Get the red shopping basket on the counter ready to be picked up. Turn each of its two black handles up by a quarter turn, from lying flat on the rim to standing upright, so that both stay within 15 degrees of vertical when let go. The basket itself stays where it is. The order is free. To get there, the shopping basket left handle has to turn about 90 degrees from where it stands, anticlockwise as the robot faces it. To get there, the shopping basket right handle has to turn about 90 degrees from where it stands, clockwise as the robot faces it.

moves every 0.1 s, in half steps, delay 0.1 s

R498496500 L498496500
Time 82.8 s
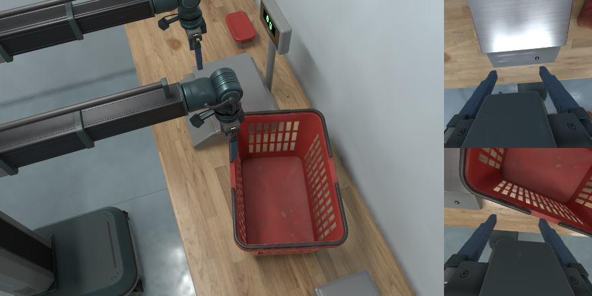C560 R493728385500600501530501405080e469665377 L469728465500600500530500404080e444665458

R503496508501502494500
R509494521504504483494
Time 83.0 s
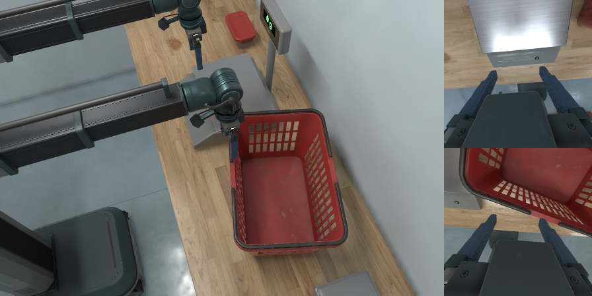C560 R494728386501600501529501404080e469665377 L469728465500600500530500404080e444665458

R514492535505508475500
R521486544508510467479
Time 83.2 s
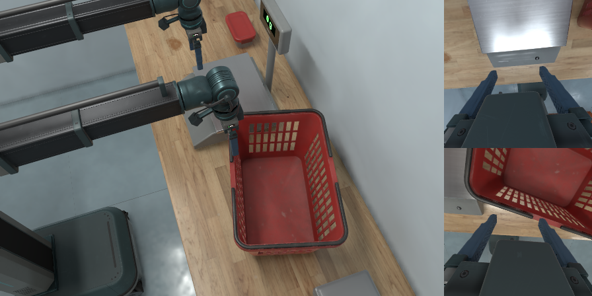C560 R495727389510599503527500404074e465665379 L469728465500600500530500404080e444665458

R526480551509512461500 L498496498
R527472555509512459482
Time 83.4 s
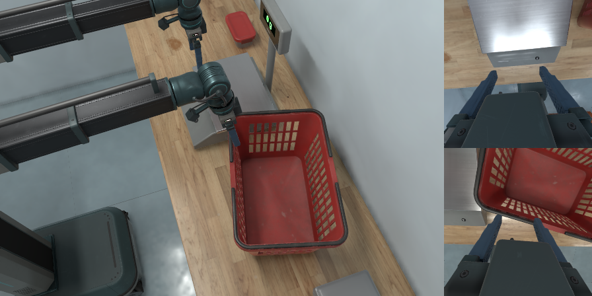C560 R498726395525597505522500402058e459665383 L469728465500600500530500404080e444665458

R527464555509512459500
R527458555509512459490
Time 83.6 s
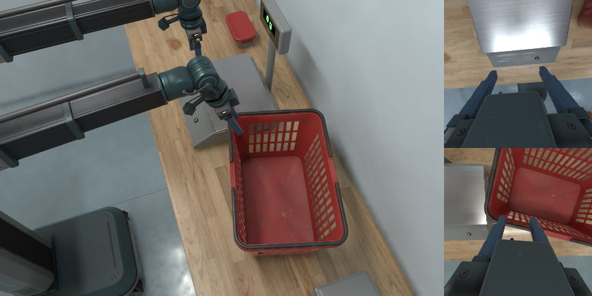C560 R502723401539592507517500402042e454665387 L469728465500600500530500404080e444665458

R527450555507512459500
R527444555505512457500
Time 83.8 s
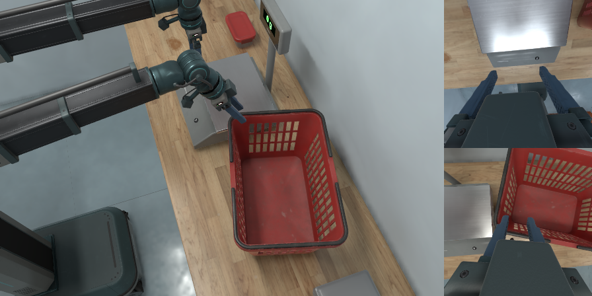C560 R505718407553584507513500401034e449665392 L469728465500600500530500404080e444665458

R525442553505510459500
R522442548504510463500
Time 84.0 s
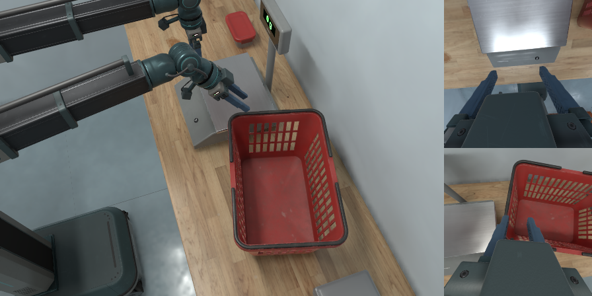C560 R508712413566575506509500400034e445665397 L469728465500600500530500404080e444665458

R519448538502508469500
R514456531501506476500
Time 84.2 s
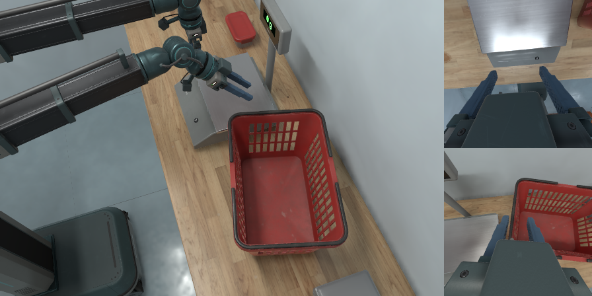C560 R510707417574567504505500400034e442665402 L469728465500600500530500404080e444665458

R506468519500504484500
hold
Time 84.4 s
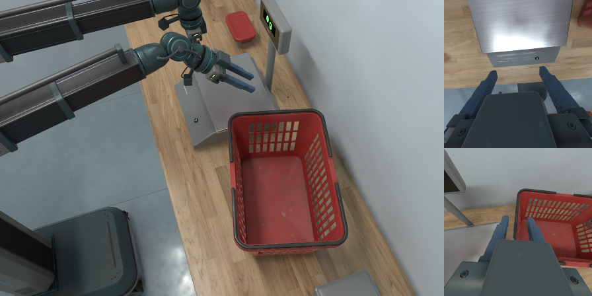C560 R511704420578562502503500400034e441665405 L469728465500600500530500404080e444665458

hold
hold
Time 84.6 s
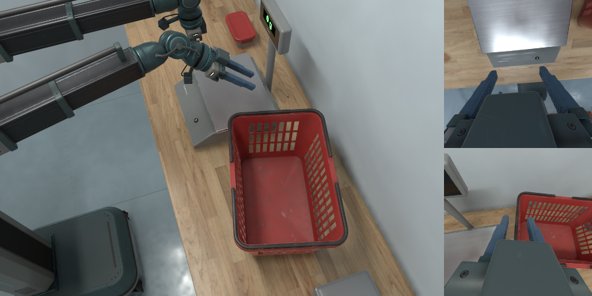C560 R511704420579562502503500400034e441665405 L469728465500600500530500404080e444665458

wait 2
R498500498 L498500498
R498510498e502514502 L498510498e502514500
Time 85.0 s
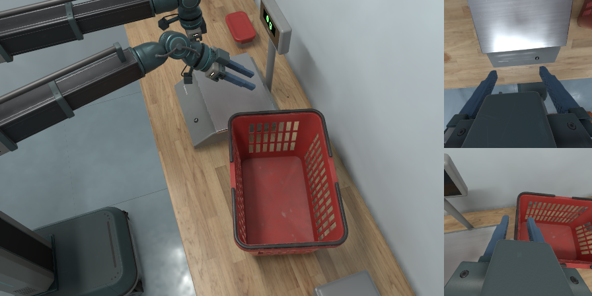C560 R511704420579562502503500400034e440665405 L469728465500600500530500404080e444665458

R498524500e502528502 L498524498e502528500
R500538500e504538501 L498538500e502538500
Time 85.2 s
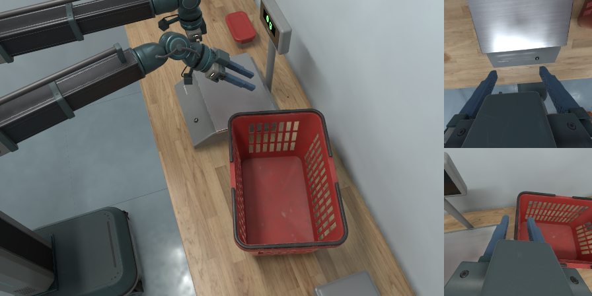C560 R511706420579562502503500400034e441668405 L469730465500600500530500404080e444668458

R498550498e506544501 L498550500e502544502
R498552498e506544501 L498554498e502544500
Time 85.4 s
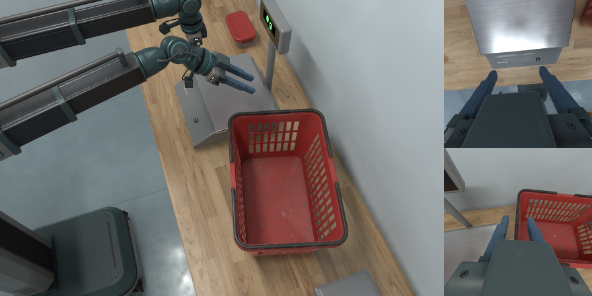C560 R512711420578562502503500400034e441673405 L469735465500600500530500404080e444673458

R498548498e506544501 L498552498e502544500
R498546498e504544501 L498552498e502544500
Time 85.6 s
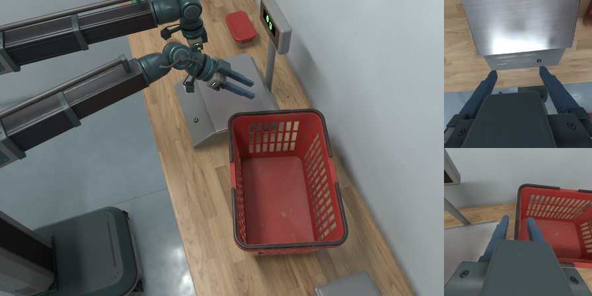C560 R511716420578563502503500400034e441678405 L469740465500600500530500404080e444678458

R498546498501500496500e502544502 L498552498e502544502
R498544498e502544502 L498552498e502544500
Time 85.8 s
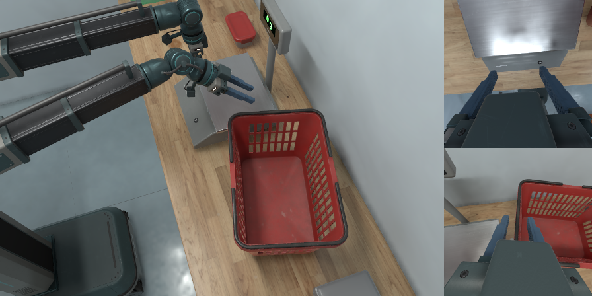C560 R511722420578563502503500400034e441683405 L469745465500600500530500404080e444683458

R498544498e502544502 L498552500e502544502
R498546498e502544502 L498552500e502544502
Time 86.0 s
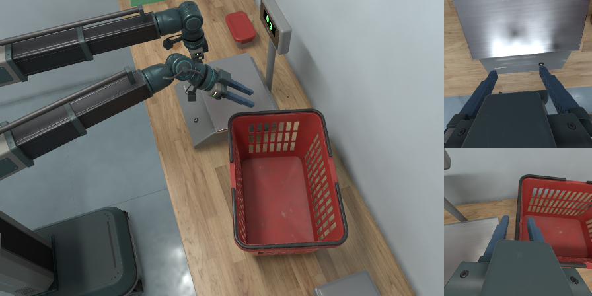C560 R511726420578563503503500400034e441688405 L469750465500600500530500404080e444688458

R498542500e502544502 L498548498e502544500
R498530500e498542502 L498538498e502542500
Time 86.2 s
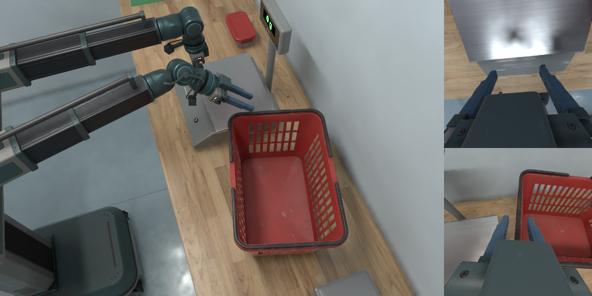C560 R511731420578563503503500400034e441693405 L469755465500600500530500404080e444693458

R498516498e498524502 L500520498e502524500
R498502498
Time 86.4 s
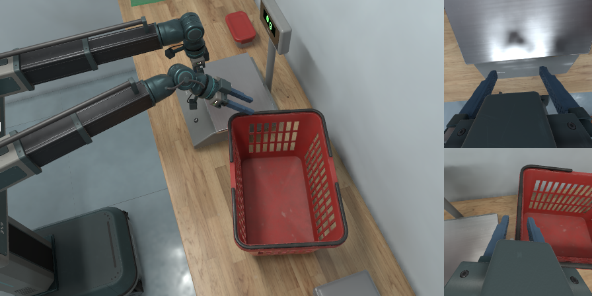C560 R511735420579562503503500400034e441696405 L469759465500600500530500404080e444696458

R498494498
hold
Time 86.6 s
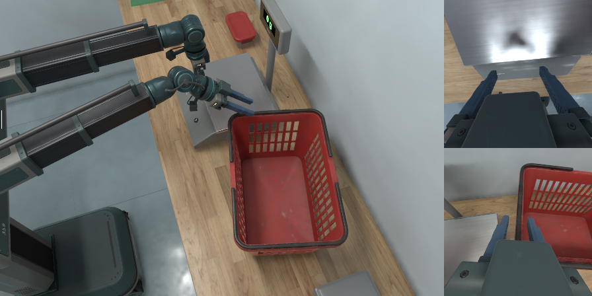C560 R512735420579562503503500400034e441696405 L469759465500600500530500404080e444696458

hold
R498498498500500502494
R500512498499500508500
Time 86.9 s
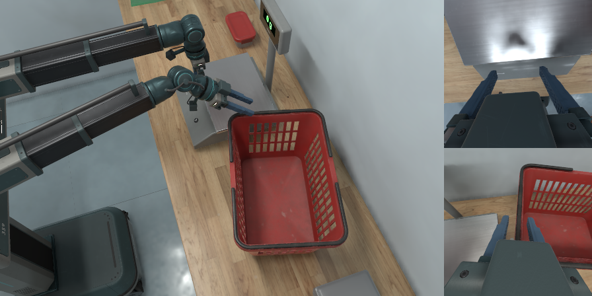C560 R511735420579562503503500400034e441696405 L469759465500600500530500404080e444696458

R503522496500502516492
R505522495500500516500
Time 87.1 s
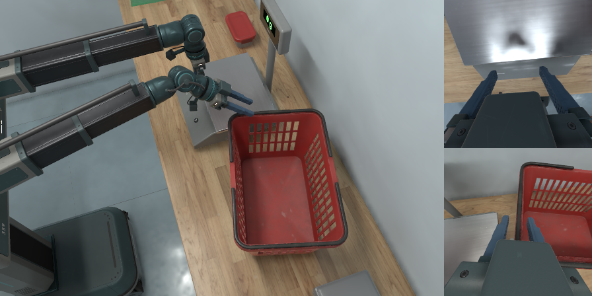C560 R512737420576565502503500400029e443696405 L469759465500600500530500404080e444696458

R501516496499500512500
hold
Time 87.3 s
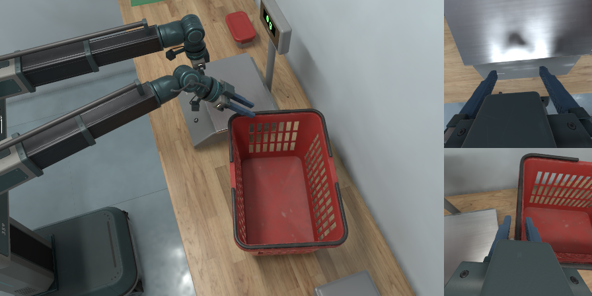C560 R513740419572569502503500400026e446696405 L469759465500600500530500404080e444696458

R498500498500500502500
hold
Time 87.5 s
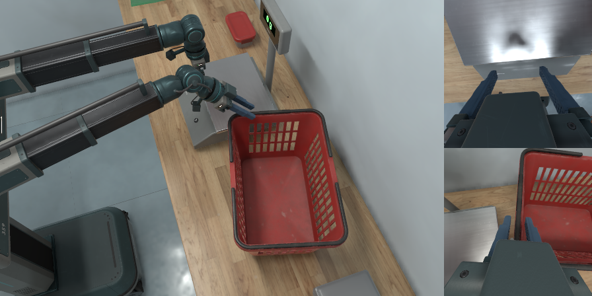C560 R512740419571570502503500400026e446696405 L469759465500600500530500404080e444696458

R498496498500500500483
hold
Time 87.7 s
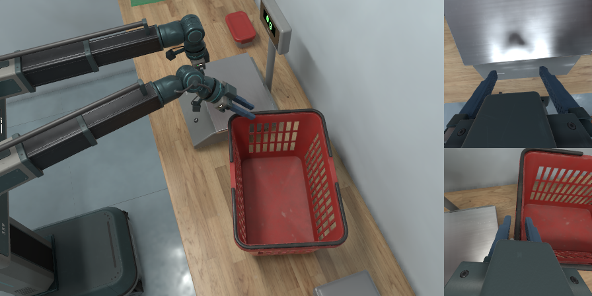C560 R512741419571571502503500400026e446696405 L469759465500600500530500404080e444696458

hold
hold
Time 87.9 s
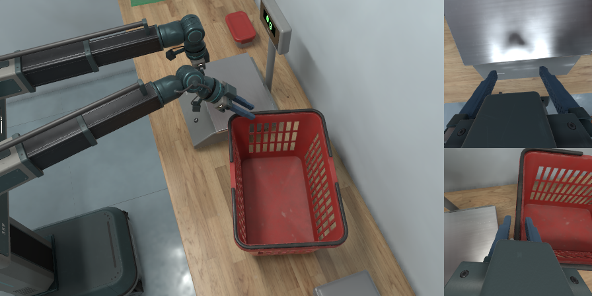C560 R512740419571571502503500400012e446696405 L469759465500600500530500404080e444696458

hold
hold
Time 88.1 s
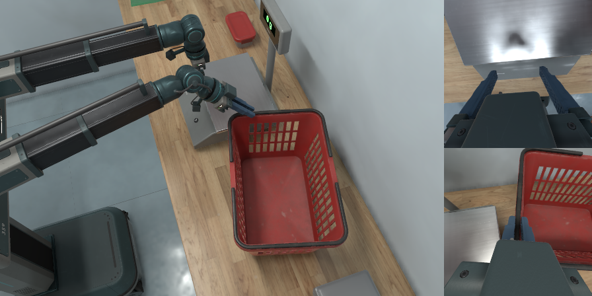C560 R512741419571571502503500400010e446696405 L469759465500600500530500404080e444696458

hold
R498496500500500500497
R498496500500500500507
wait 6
R498488498505500495500
R498476498513500488500
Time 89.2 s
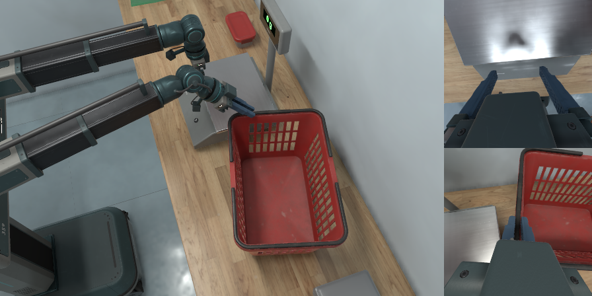C560 R512740419571570503503501400010e446696405 L469759465500600500530500404080e444696458

R497464494522502481500
R497456492528502478500
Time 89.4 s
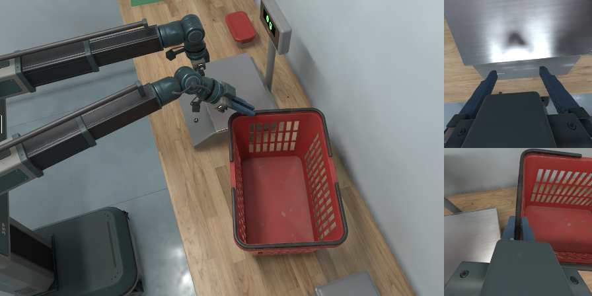C560 R512738419575566507503507400010e443696401 L469759465500600500530500404080e444696458

R497450488532504478500
R496444484536506478500
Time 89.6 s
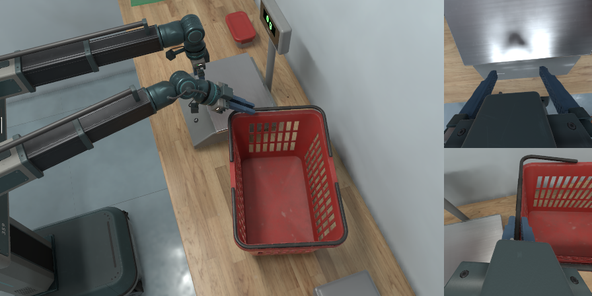C560 R512733419580559513503518402010e439696397 L469759465500600500530500404080e444696458

R496442480538508477500
R497442476538508479500
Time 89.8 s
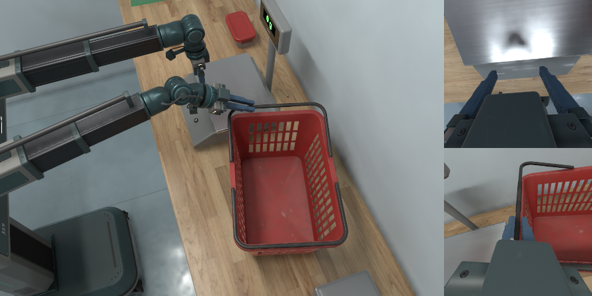C560 R512728417585550519503531405010e436696392 L469759465500600500530500404080e444696458

R497444474538508483500
R498444470540510483500
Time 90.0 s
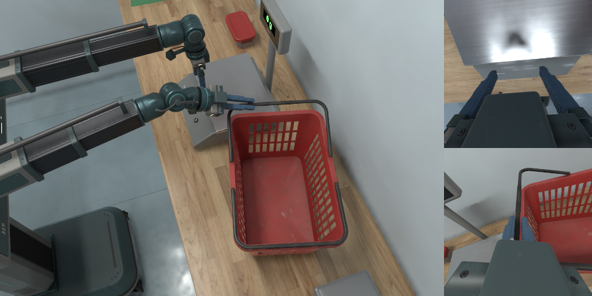C560 R512722414588541523503544410010e434696388 L469759465500600500530500404080e444696458

R498446464540510485500
R497448460541510487500
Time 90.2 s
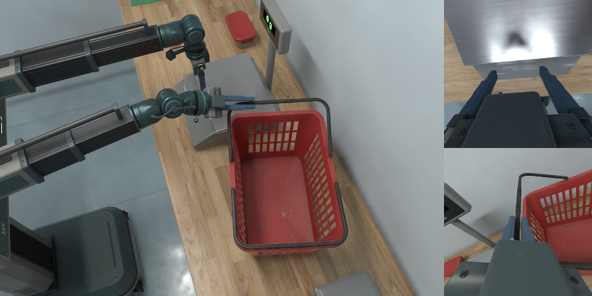C560 R512716411591532525503557418011e432696383 L469759465500600500530500404080e444696458

R498452454541512489500
R498454450541514491500
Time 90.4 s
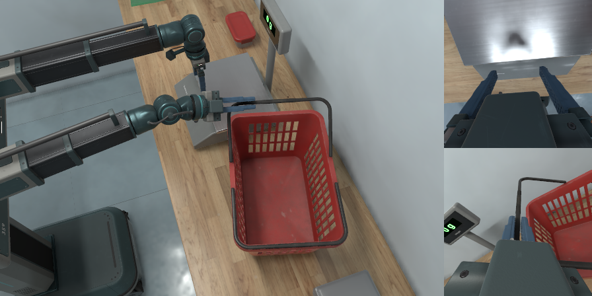C560 R512711407593524526503569428010e430696379 L469759465500600500530500404080e444696458

R499456442541514491500
R498456432539516491500
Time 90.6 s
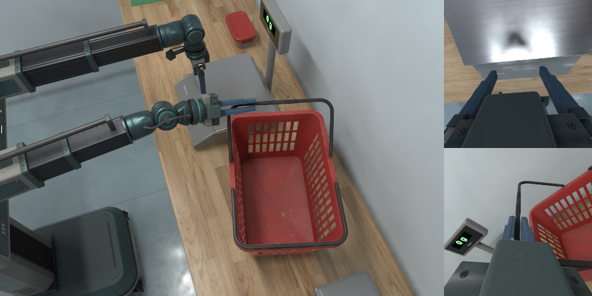C560 R512707401595517525502579439010e429696375 L469759465500600500530500404080e444696458

R498462422535518492500
R500468415531520492500
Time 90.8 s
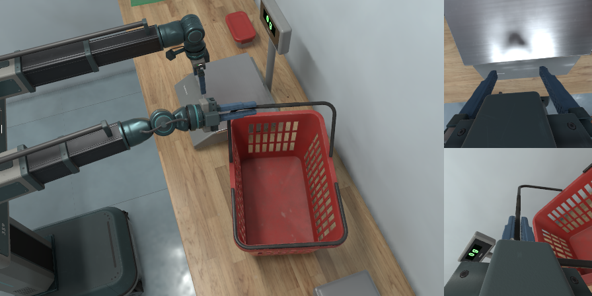C560 R512703394597510522502587451010e427696370 L469759465500600500530500404080e444696458

R500476417524516495500
R501486427514510496500
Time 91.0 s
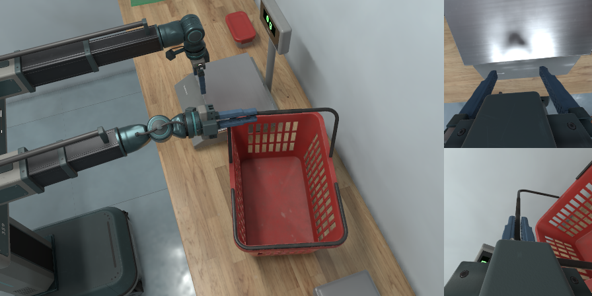C560 R512700385598505517502592461010e427696365 L469759465500600500530500404080e444696458

R499494442508506499500
R499498458504504501523
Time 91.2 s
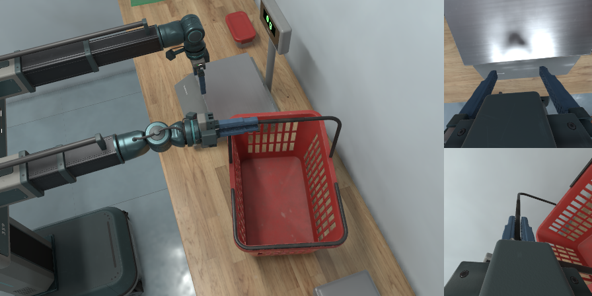C560 R512698378599503515502594465010e426696361 L469759465500600500530500404080e444696458

R499498476
hold
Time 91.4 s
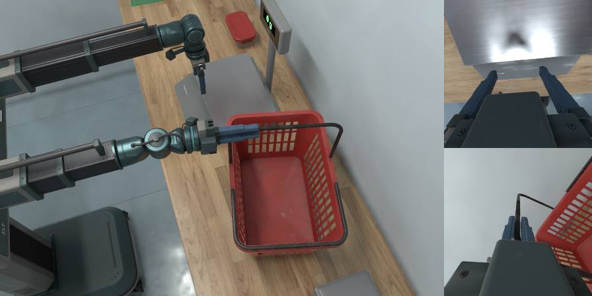C560 R512698374599503514502594467010e426696359 L469759465500600500530500404080e444696458

hold
hold
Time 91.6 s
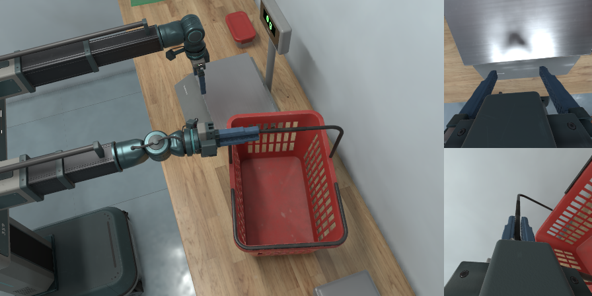C560 R512698374599503514501594467024e426696359 L469759465500600500530500404080e444696458

hold
hold
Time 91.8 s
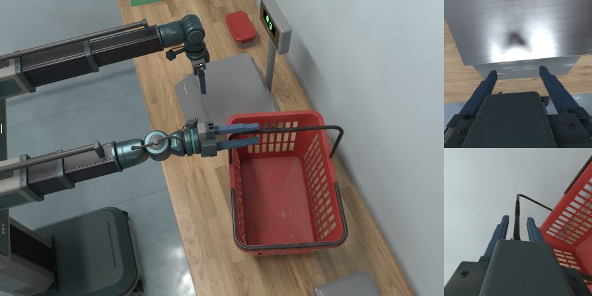C560 R512699374599504513501594467033e426696359 L469759465500600500530500404080e444696458

hold
R496498480488502499500
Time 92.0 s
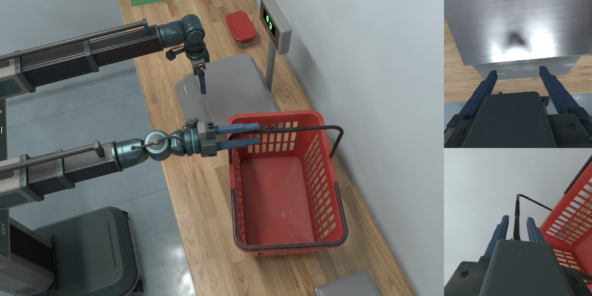C560 R512699374599504513501594467033e426696359 L469759465500600500530500404080e444696458

R493498459478504499500
R492500449471502497500
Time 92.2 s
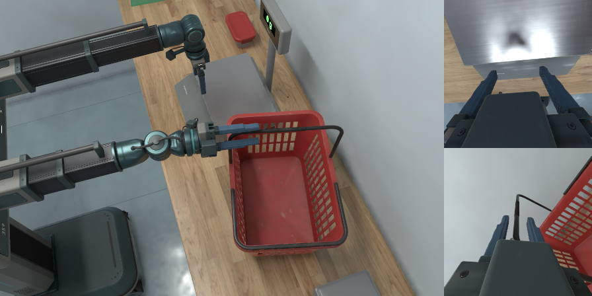C560 R512699371599504512501592461033e425696356 L469759465500600500530500404080e444696458

R493504446470500500500
R494504452474498501500
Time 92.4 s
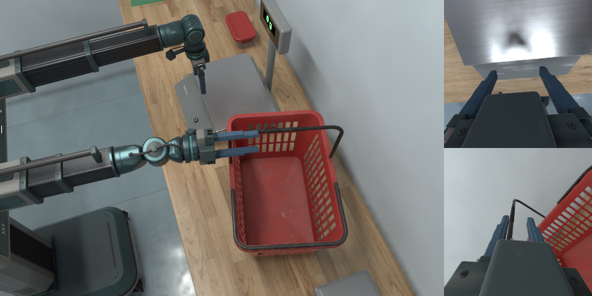C560 R512699366599505511501587451033e425696352 L469759465500600500530500404080e444696458

R495504462478496501500
R496504470482496502500
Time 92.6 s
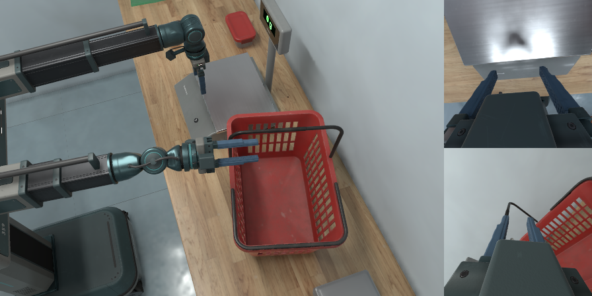C560 R511700361599506512502582443033e424696348 L469759465500600500530500404080e444696458

R497506472484496502500
R497506472484496502500
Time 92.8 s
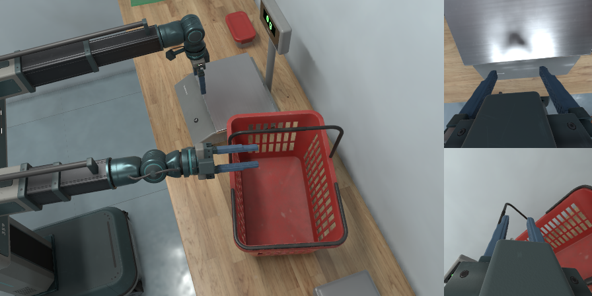C560 R511701358599507512502579438033e424696346 L469759465500600500530500404080e444696458

R496508470484496502500
R496512466480494504500
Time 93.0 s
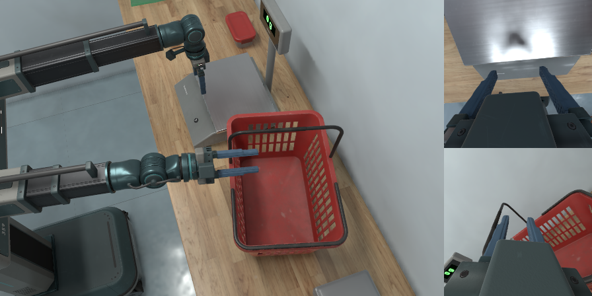C560 R511702355599509512501575434033e424696343 L469759465500600500530500404080e444696458

R497516456474492505500
R498520448469490508500
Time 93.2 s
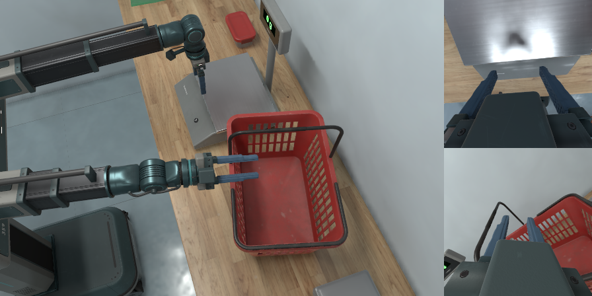C560 R511704351598512513501570428033e424696339 L469759465500600500530500404080e444696458

R498530438463490511500
R499540430457490513500
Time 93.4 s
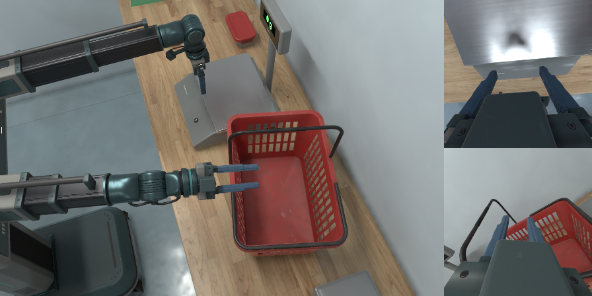C560 R511707345597516515502560420033e425696333 L469759465500600500530500404080e444696458

R501550425456488518500
R503556425456490521500
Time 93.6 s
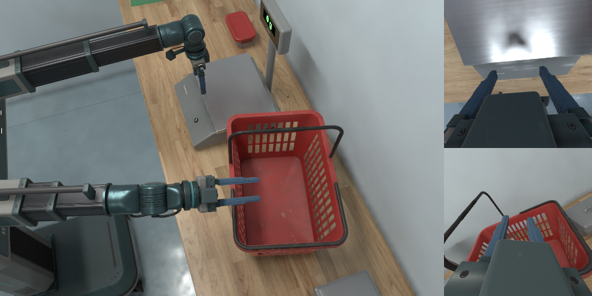C560 R511712337596524516503546411033e427696326 L469759465500600500530500404080e444696458

R505560429457492523500
R508562433457492527500
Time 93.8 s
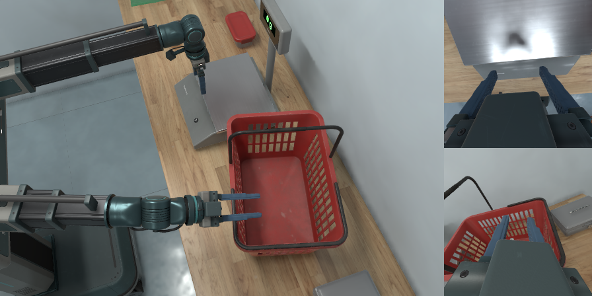C560 R512718329593535515503531405033e430696320 L469759465500600500530500404080e444696458

R509560440461494527500
R508554451467498526500
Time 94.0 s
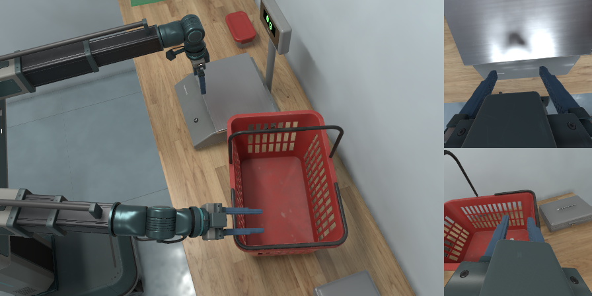C560 R513725322588546511504516401033e434696317 L469759465500600500530500404080e444696458

R506542463477500523500
R505532473484500520500
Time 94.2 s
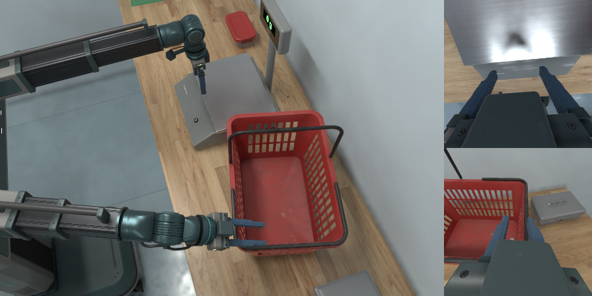C560 R514731317584555506504506400033e438696316 L469759465500600500530500404080e444696458

R502520486492500513500 L496496500
hold
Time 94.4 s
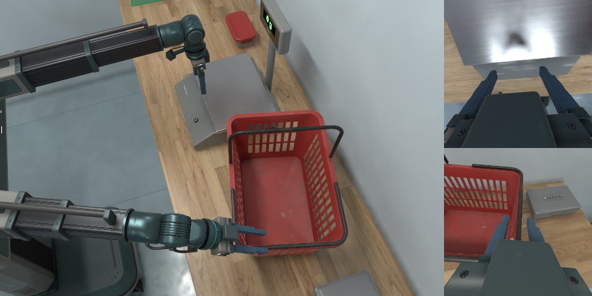C560 R515734314580560504504501400033e440696315 L469759465500600500530500404080e444696458

R498498500
hold
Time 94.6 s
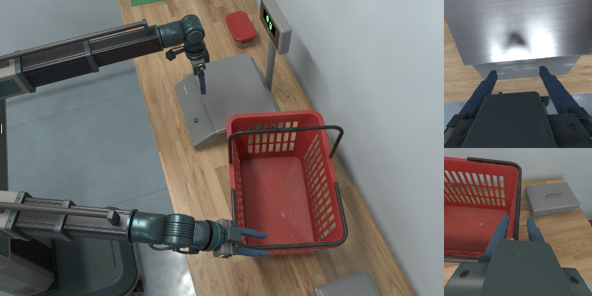C560 R515735314579561503504500400033e440696315 L469759465500600500530500404080e444696458

R498496500
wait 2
R494494501
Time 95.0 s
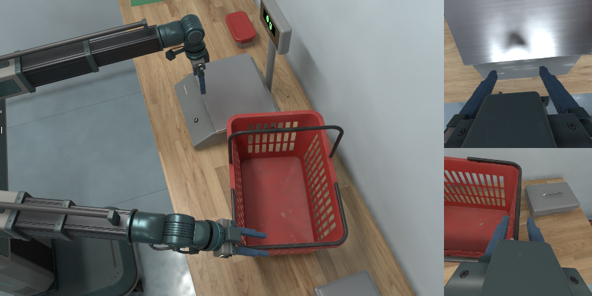C560 R515735314579561503504501400033e441696315 L469759465500600500530500404080e444696458

hold
hold
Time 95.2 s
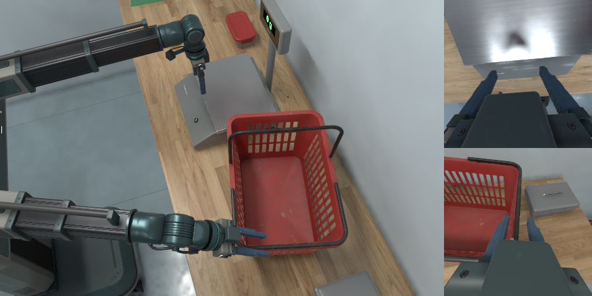C560 R515734314579561503504501400033e440696315 L469759465500600500530500404080e444696458

hold
R500510500499500508495
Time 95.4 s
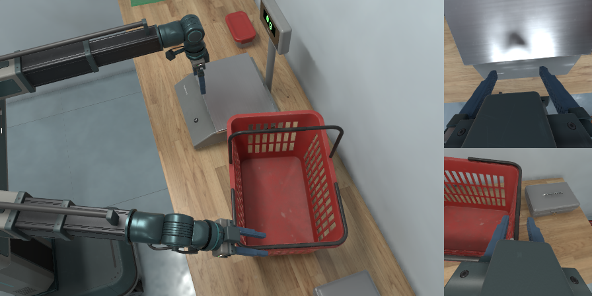C560 R515734314579561503504501400033e440696315 L469759465500600500530500404080e444696458

R502524502498500516493
R502524502500500516500
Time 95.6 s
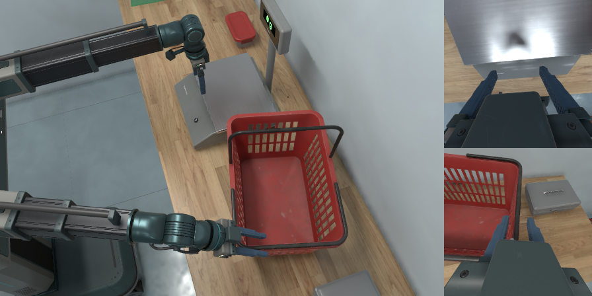C560 R515737314576566503504500400033e443696315 L469759465500600500530500404080e444696458

R498516500499500512500
R496506499
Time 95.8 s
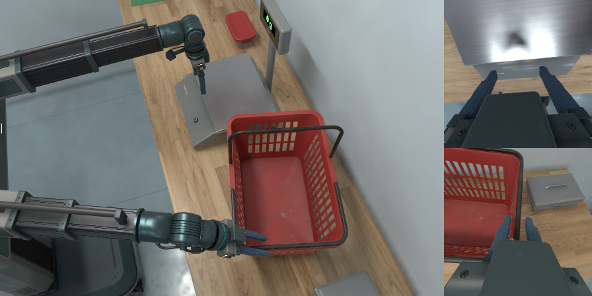C560 R515740314572569503504500400026e445696315 L469759465500600500530500404080e444696458

R498500500
hold
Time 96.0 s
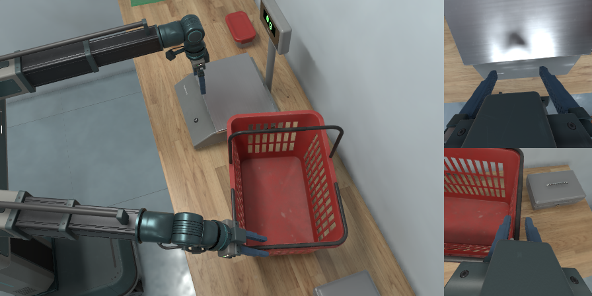C560 R515740314572570503504500400026e445696315 L469759465500600500530500404080e444696458

R498496500500500500483
hold
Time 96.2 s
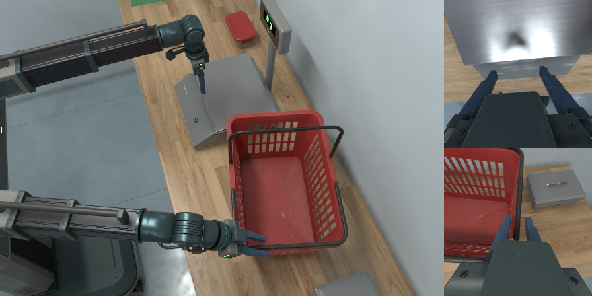C560 R515740314572570503504500400012e445696315 L469759465500600500530500404080e444696458

hold
R498496500500500500497
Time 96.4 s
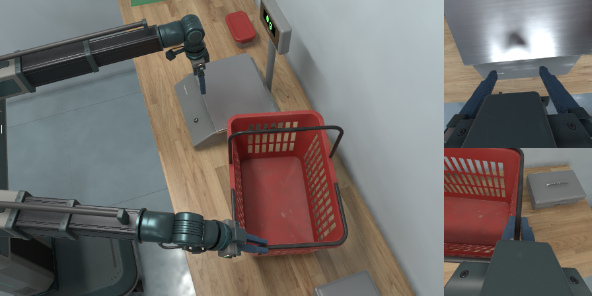C560 R515740314572570503504500400010e445696315 L469759465500600500530500404080e444696458

hold
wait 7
R498486500495500495500
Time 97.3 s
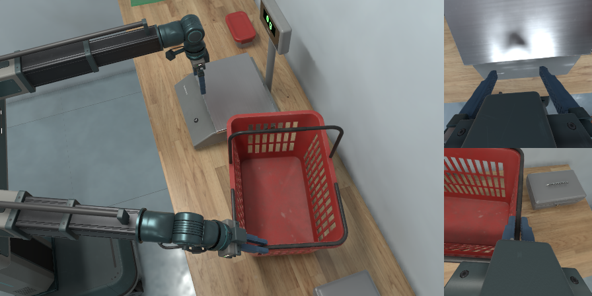C560 R515740314572570503504500400010e445696315 L469759465500600500530500404080e444696458

R498476500488500487500
R496464502479498480500
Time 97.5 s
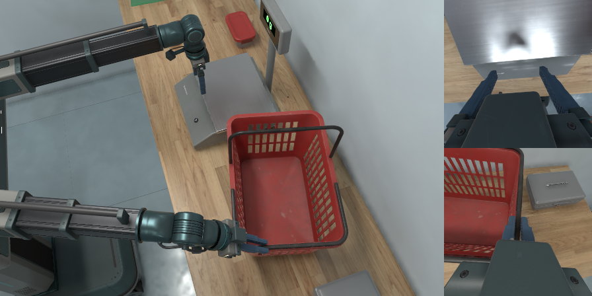C560 R515739314574568501504497400010e444696317 L469759465500600500530500404080e444696458

R495456507473498477500
R495448511469496476500 L498496500
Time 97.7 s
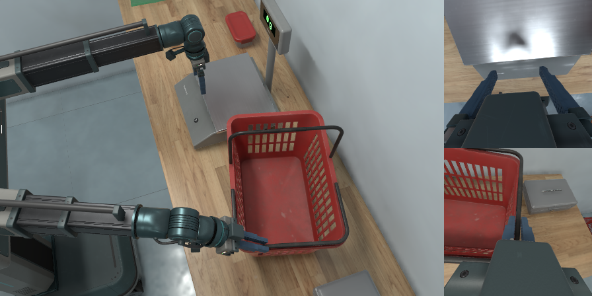C560 R515735315579562495504488401010e440696320 L469759465500600500530500404080e444696458

R496444515467494474500
R496442519465492476500
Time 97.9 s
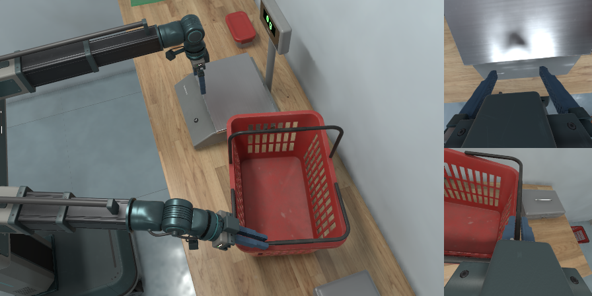C560 R515730316584553489503476403010e437696324 L469759465500600500530500404080e444696458

R495442523463492478500
R495442527463490478500
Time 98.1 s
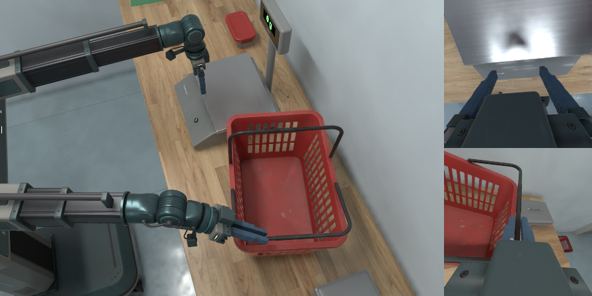C560 R515724318588544485503462407010e434696329 L469759465500600500530500404080e444696458

R496444531463490480500
R494446535462490483500
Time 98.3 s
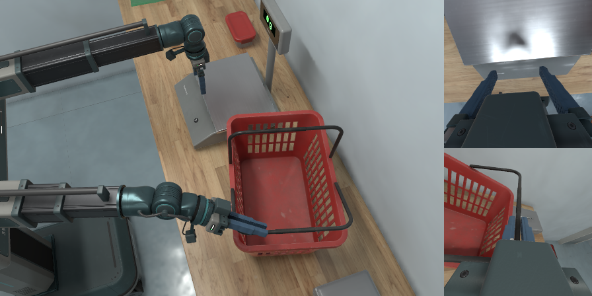C560 R515718321592535482503449414010e431696332 L469759465500600500530500404080e444696458

R495448539460488485500
R495450543460488487500
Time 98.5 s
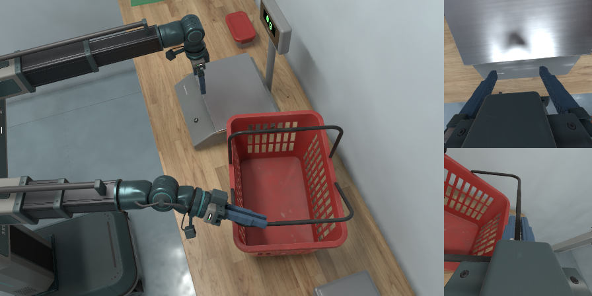C560 R514713325594527481502437423010e430696336 L469759465500600500530500404080e444696458

R496452549462486487500
R495454557462484487500
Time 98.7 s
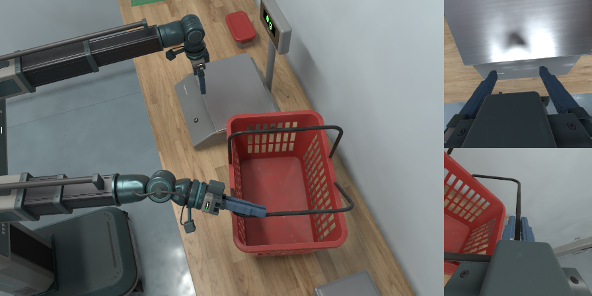C560 R514708329596519481502425433010e428696340 L469759465500600500530500404080e444696458

R494456563462484487500
R493460575466482488500
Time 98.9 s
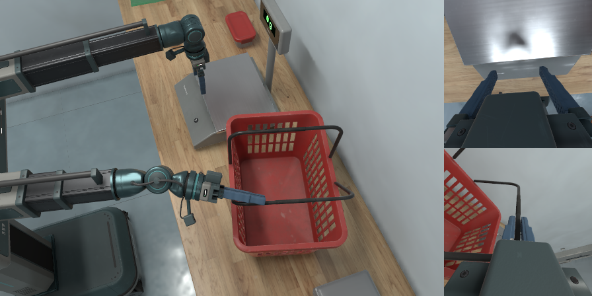C560 R514704336598512484501416445010e427696344 L469759465500600500530500404080e444696458

R494466581471480490500
R493476577479484493500
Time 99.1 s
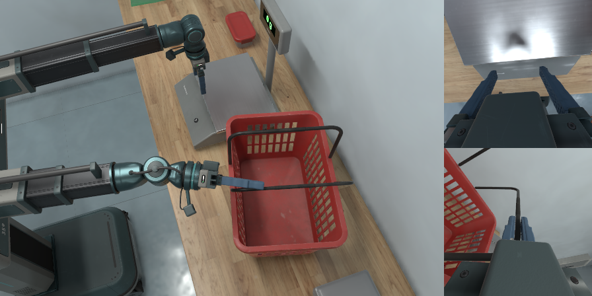C560 R513700344599506490501410456010e426696348 L469759465500600500530500404080e444696458

R494484567485488496500
R494490553492494497500
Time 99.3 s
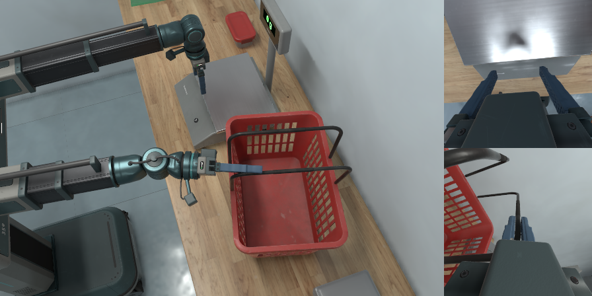C560 R513698353600503494501407463010e425696352 L469759465500600500530500404080e444696458

R494492537496498499523
R496494521
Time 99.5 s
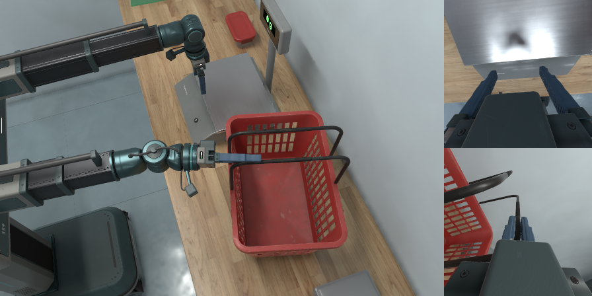C560 R512698358600502496501406466010e425696355 L469759465500600500530500404080e444696458

hold
hold
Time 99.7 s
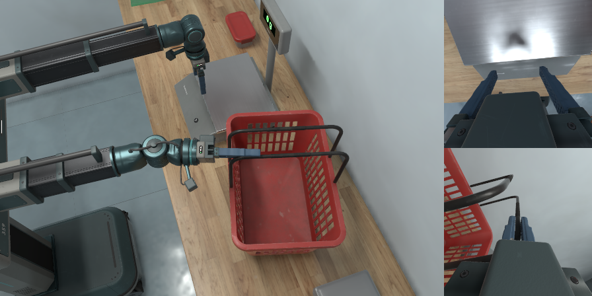C560 R512698359600502496501406466010e425696356 L469759465500600500530500404080e444696458

hold
hold
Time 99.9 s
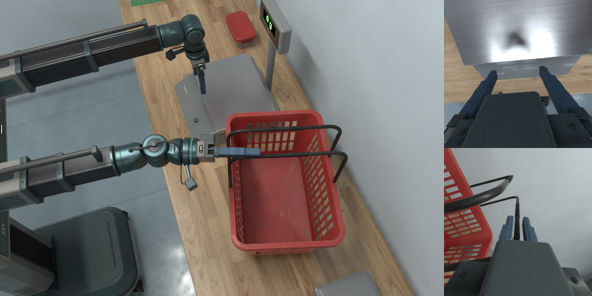C560 R512698359600502496501406466031e425696356 L469759465500600500530500404080e444696458

hold
hold
hold
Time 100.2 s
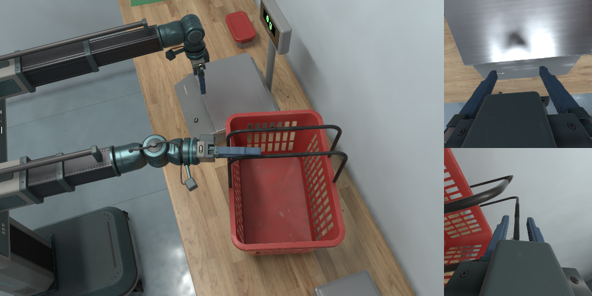C560 R512698359600502496501406466033e425696356 L469759465500600500530500404080e444696458

R478496515
R455498530502502500500
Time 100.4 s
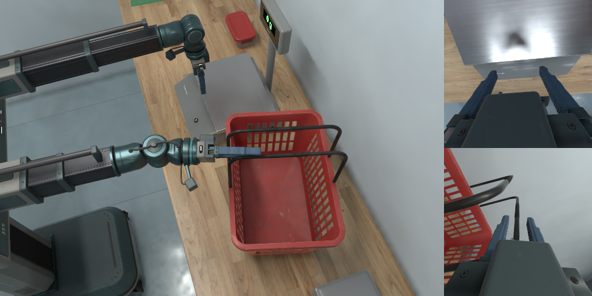C560 R511698361600502496501406466033e424696357 L469759465500600500530500404080e444696458

R431502531510504503500
R418506522523504503500
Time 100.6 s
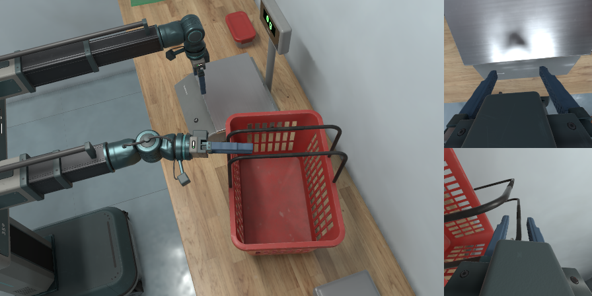C560 R504698364600503495501407463033e418696360 L469759465500600500530500404080e444696458

R423508511539504503500
R434512504553504504503
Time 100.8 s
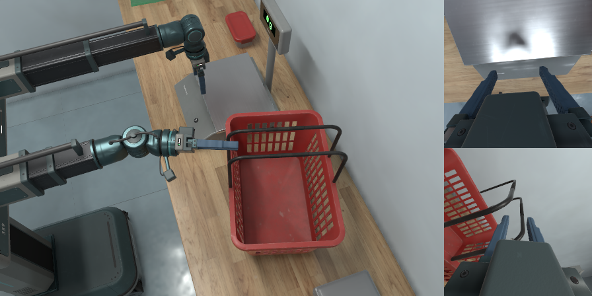C560 R495699366600505494501413450033e409696361 L469759465500600500530500404080e444696458

R444516501557504505500
R447520498557504507519
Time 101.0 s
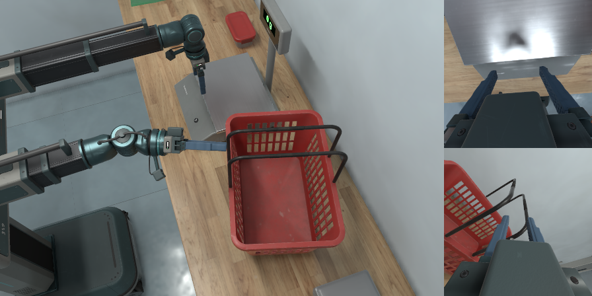C560 R489701366599508494502426433033e403696361 L469759465500600500530500404080e444696458

R451522496558504509500
R455528493556504511522
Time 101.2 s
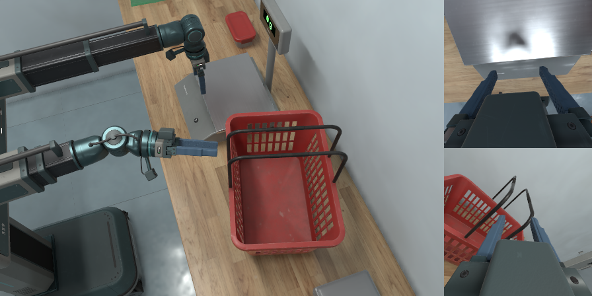C560 R484704366599512494503442418052e399696360 L469759465500600500530500404080e444696458

R457536493556506515500
R459542495555506518512
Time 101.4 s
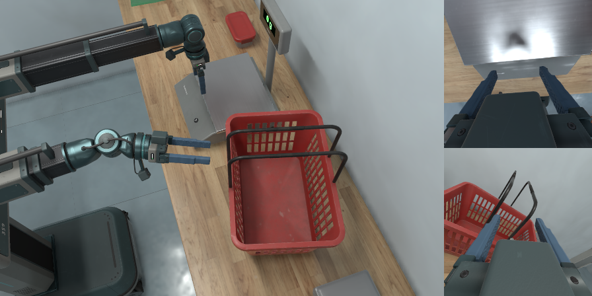C560 R479708365598519496503462408069e395696359 L469759465500600500530500404080e444696458

R463548496549506522500
R469554494543504525500
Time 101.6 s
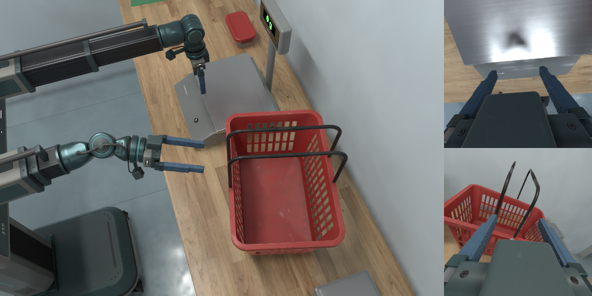C560 R476713365596527498503480402078e392696357 L469759465500600500530500404080e444696458

R475552495533502526500
R481544496523502523500
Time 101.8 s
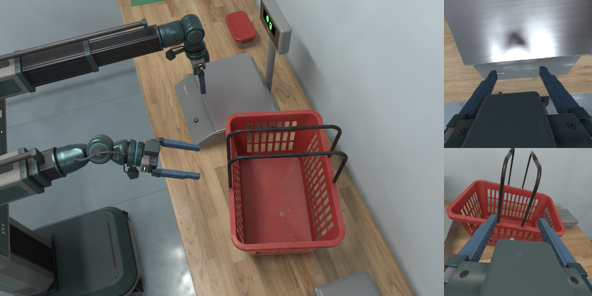C560 R473719364593536501504494400078e391696355 L469759465500600500530500404080e444696458

R490526499514500514500
hold
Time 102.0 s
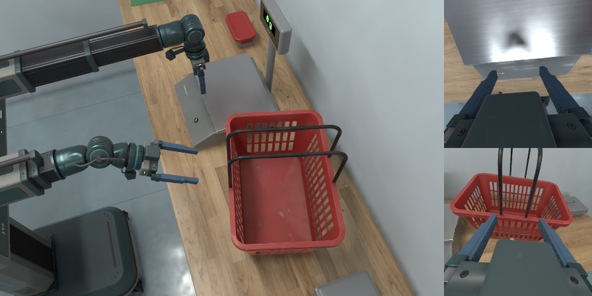C560 R472722364591542503504500400078e391696354 L469759465500600500530500404080e444696458

R498500500500500502500
hold
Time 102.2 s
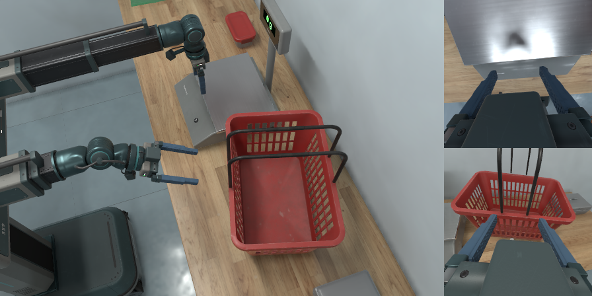C560 R472723364591542504504500400078e391696354 L469759465500600500530500404080e444696458

hold
hold
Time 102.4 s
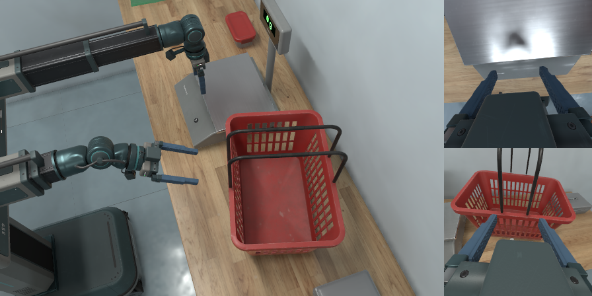C560 R472723364591542503504500400078e391696354 L469759465500600500530500404080e444696458

hold
hold
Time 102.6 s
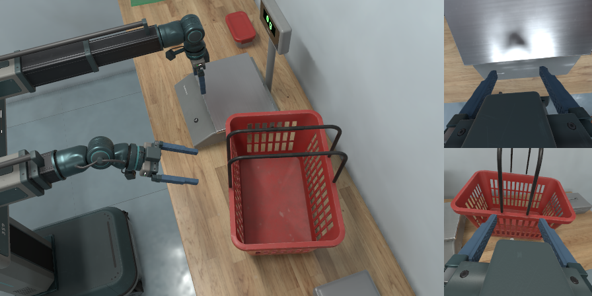C560 R472723364591542503504500400078e391696354 L469759465500600500530500404080e444696458

hold
hold
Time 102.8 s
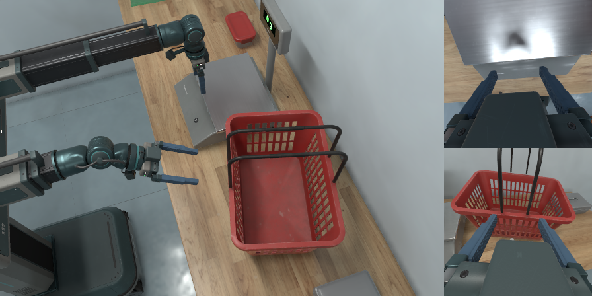C560 R472723364591542503504500400078e391696354 L469759465500600500530500404080e444696458

hold
hold
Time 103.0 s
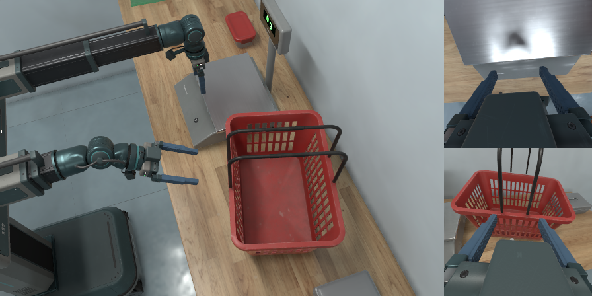C560 R472723364591542503504500400078e391696354 L469759465500600500530500404080e444696458

done
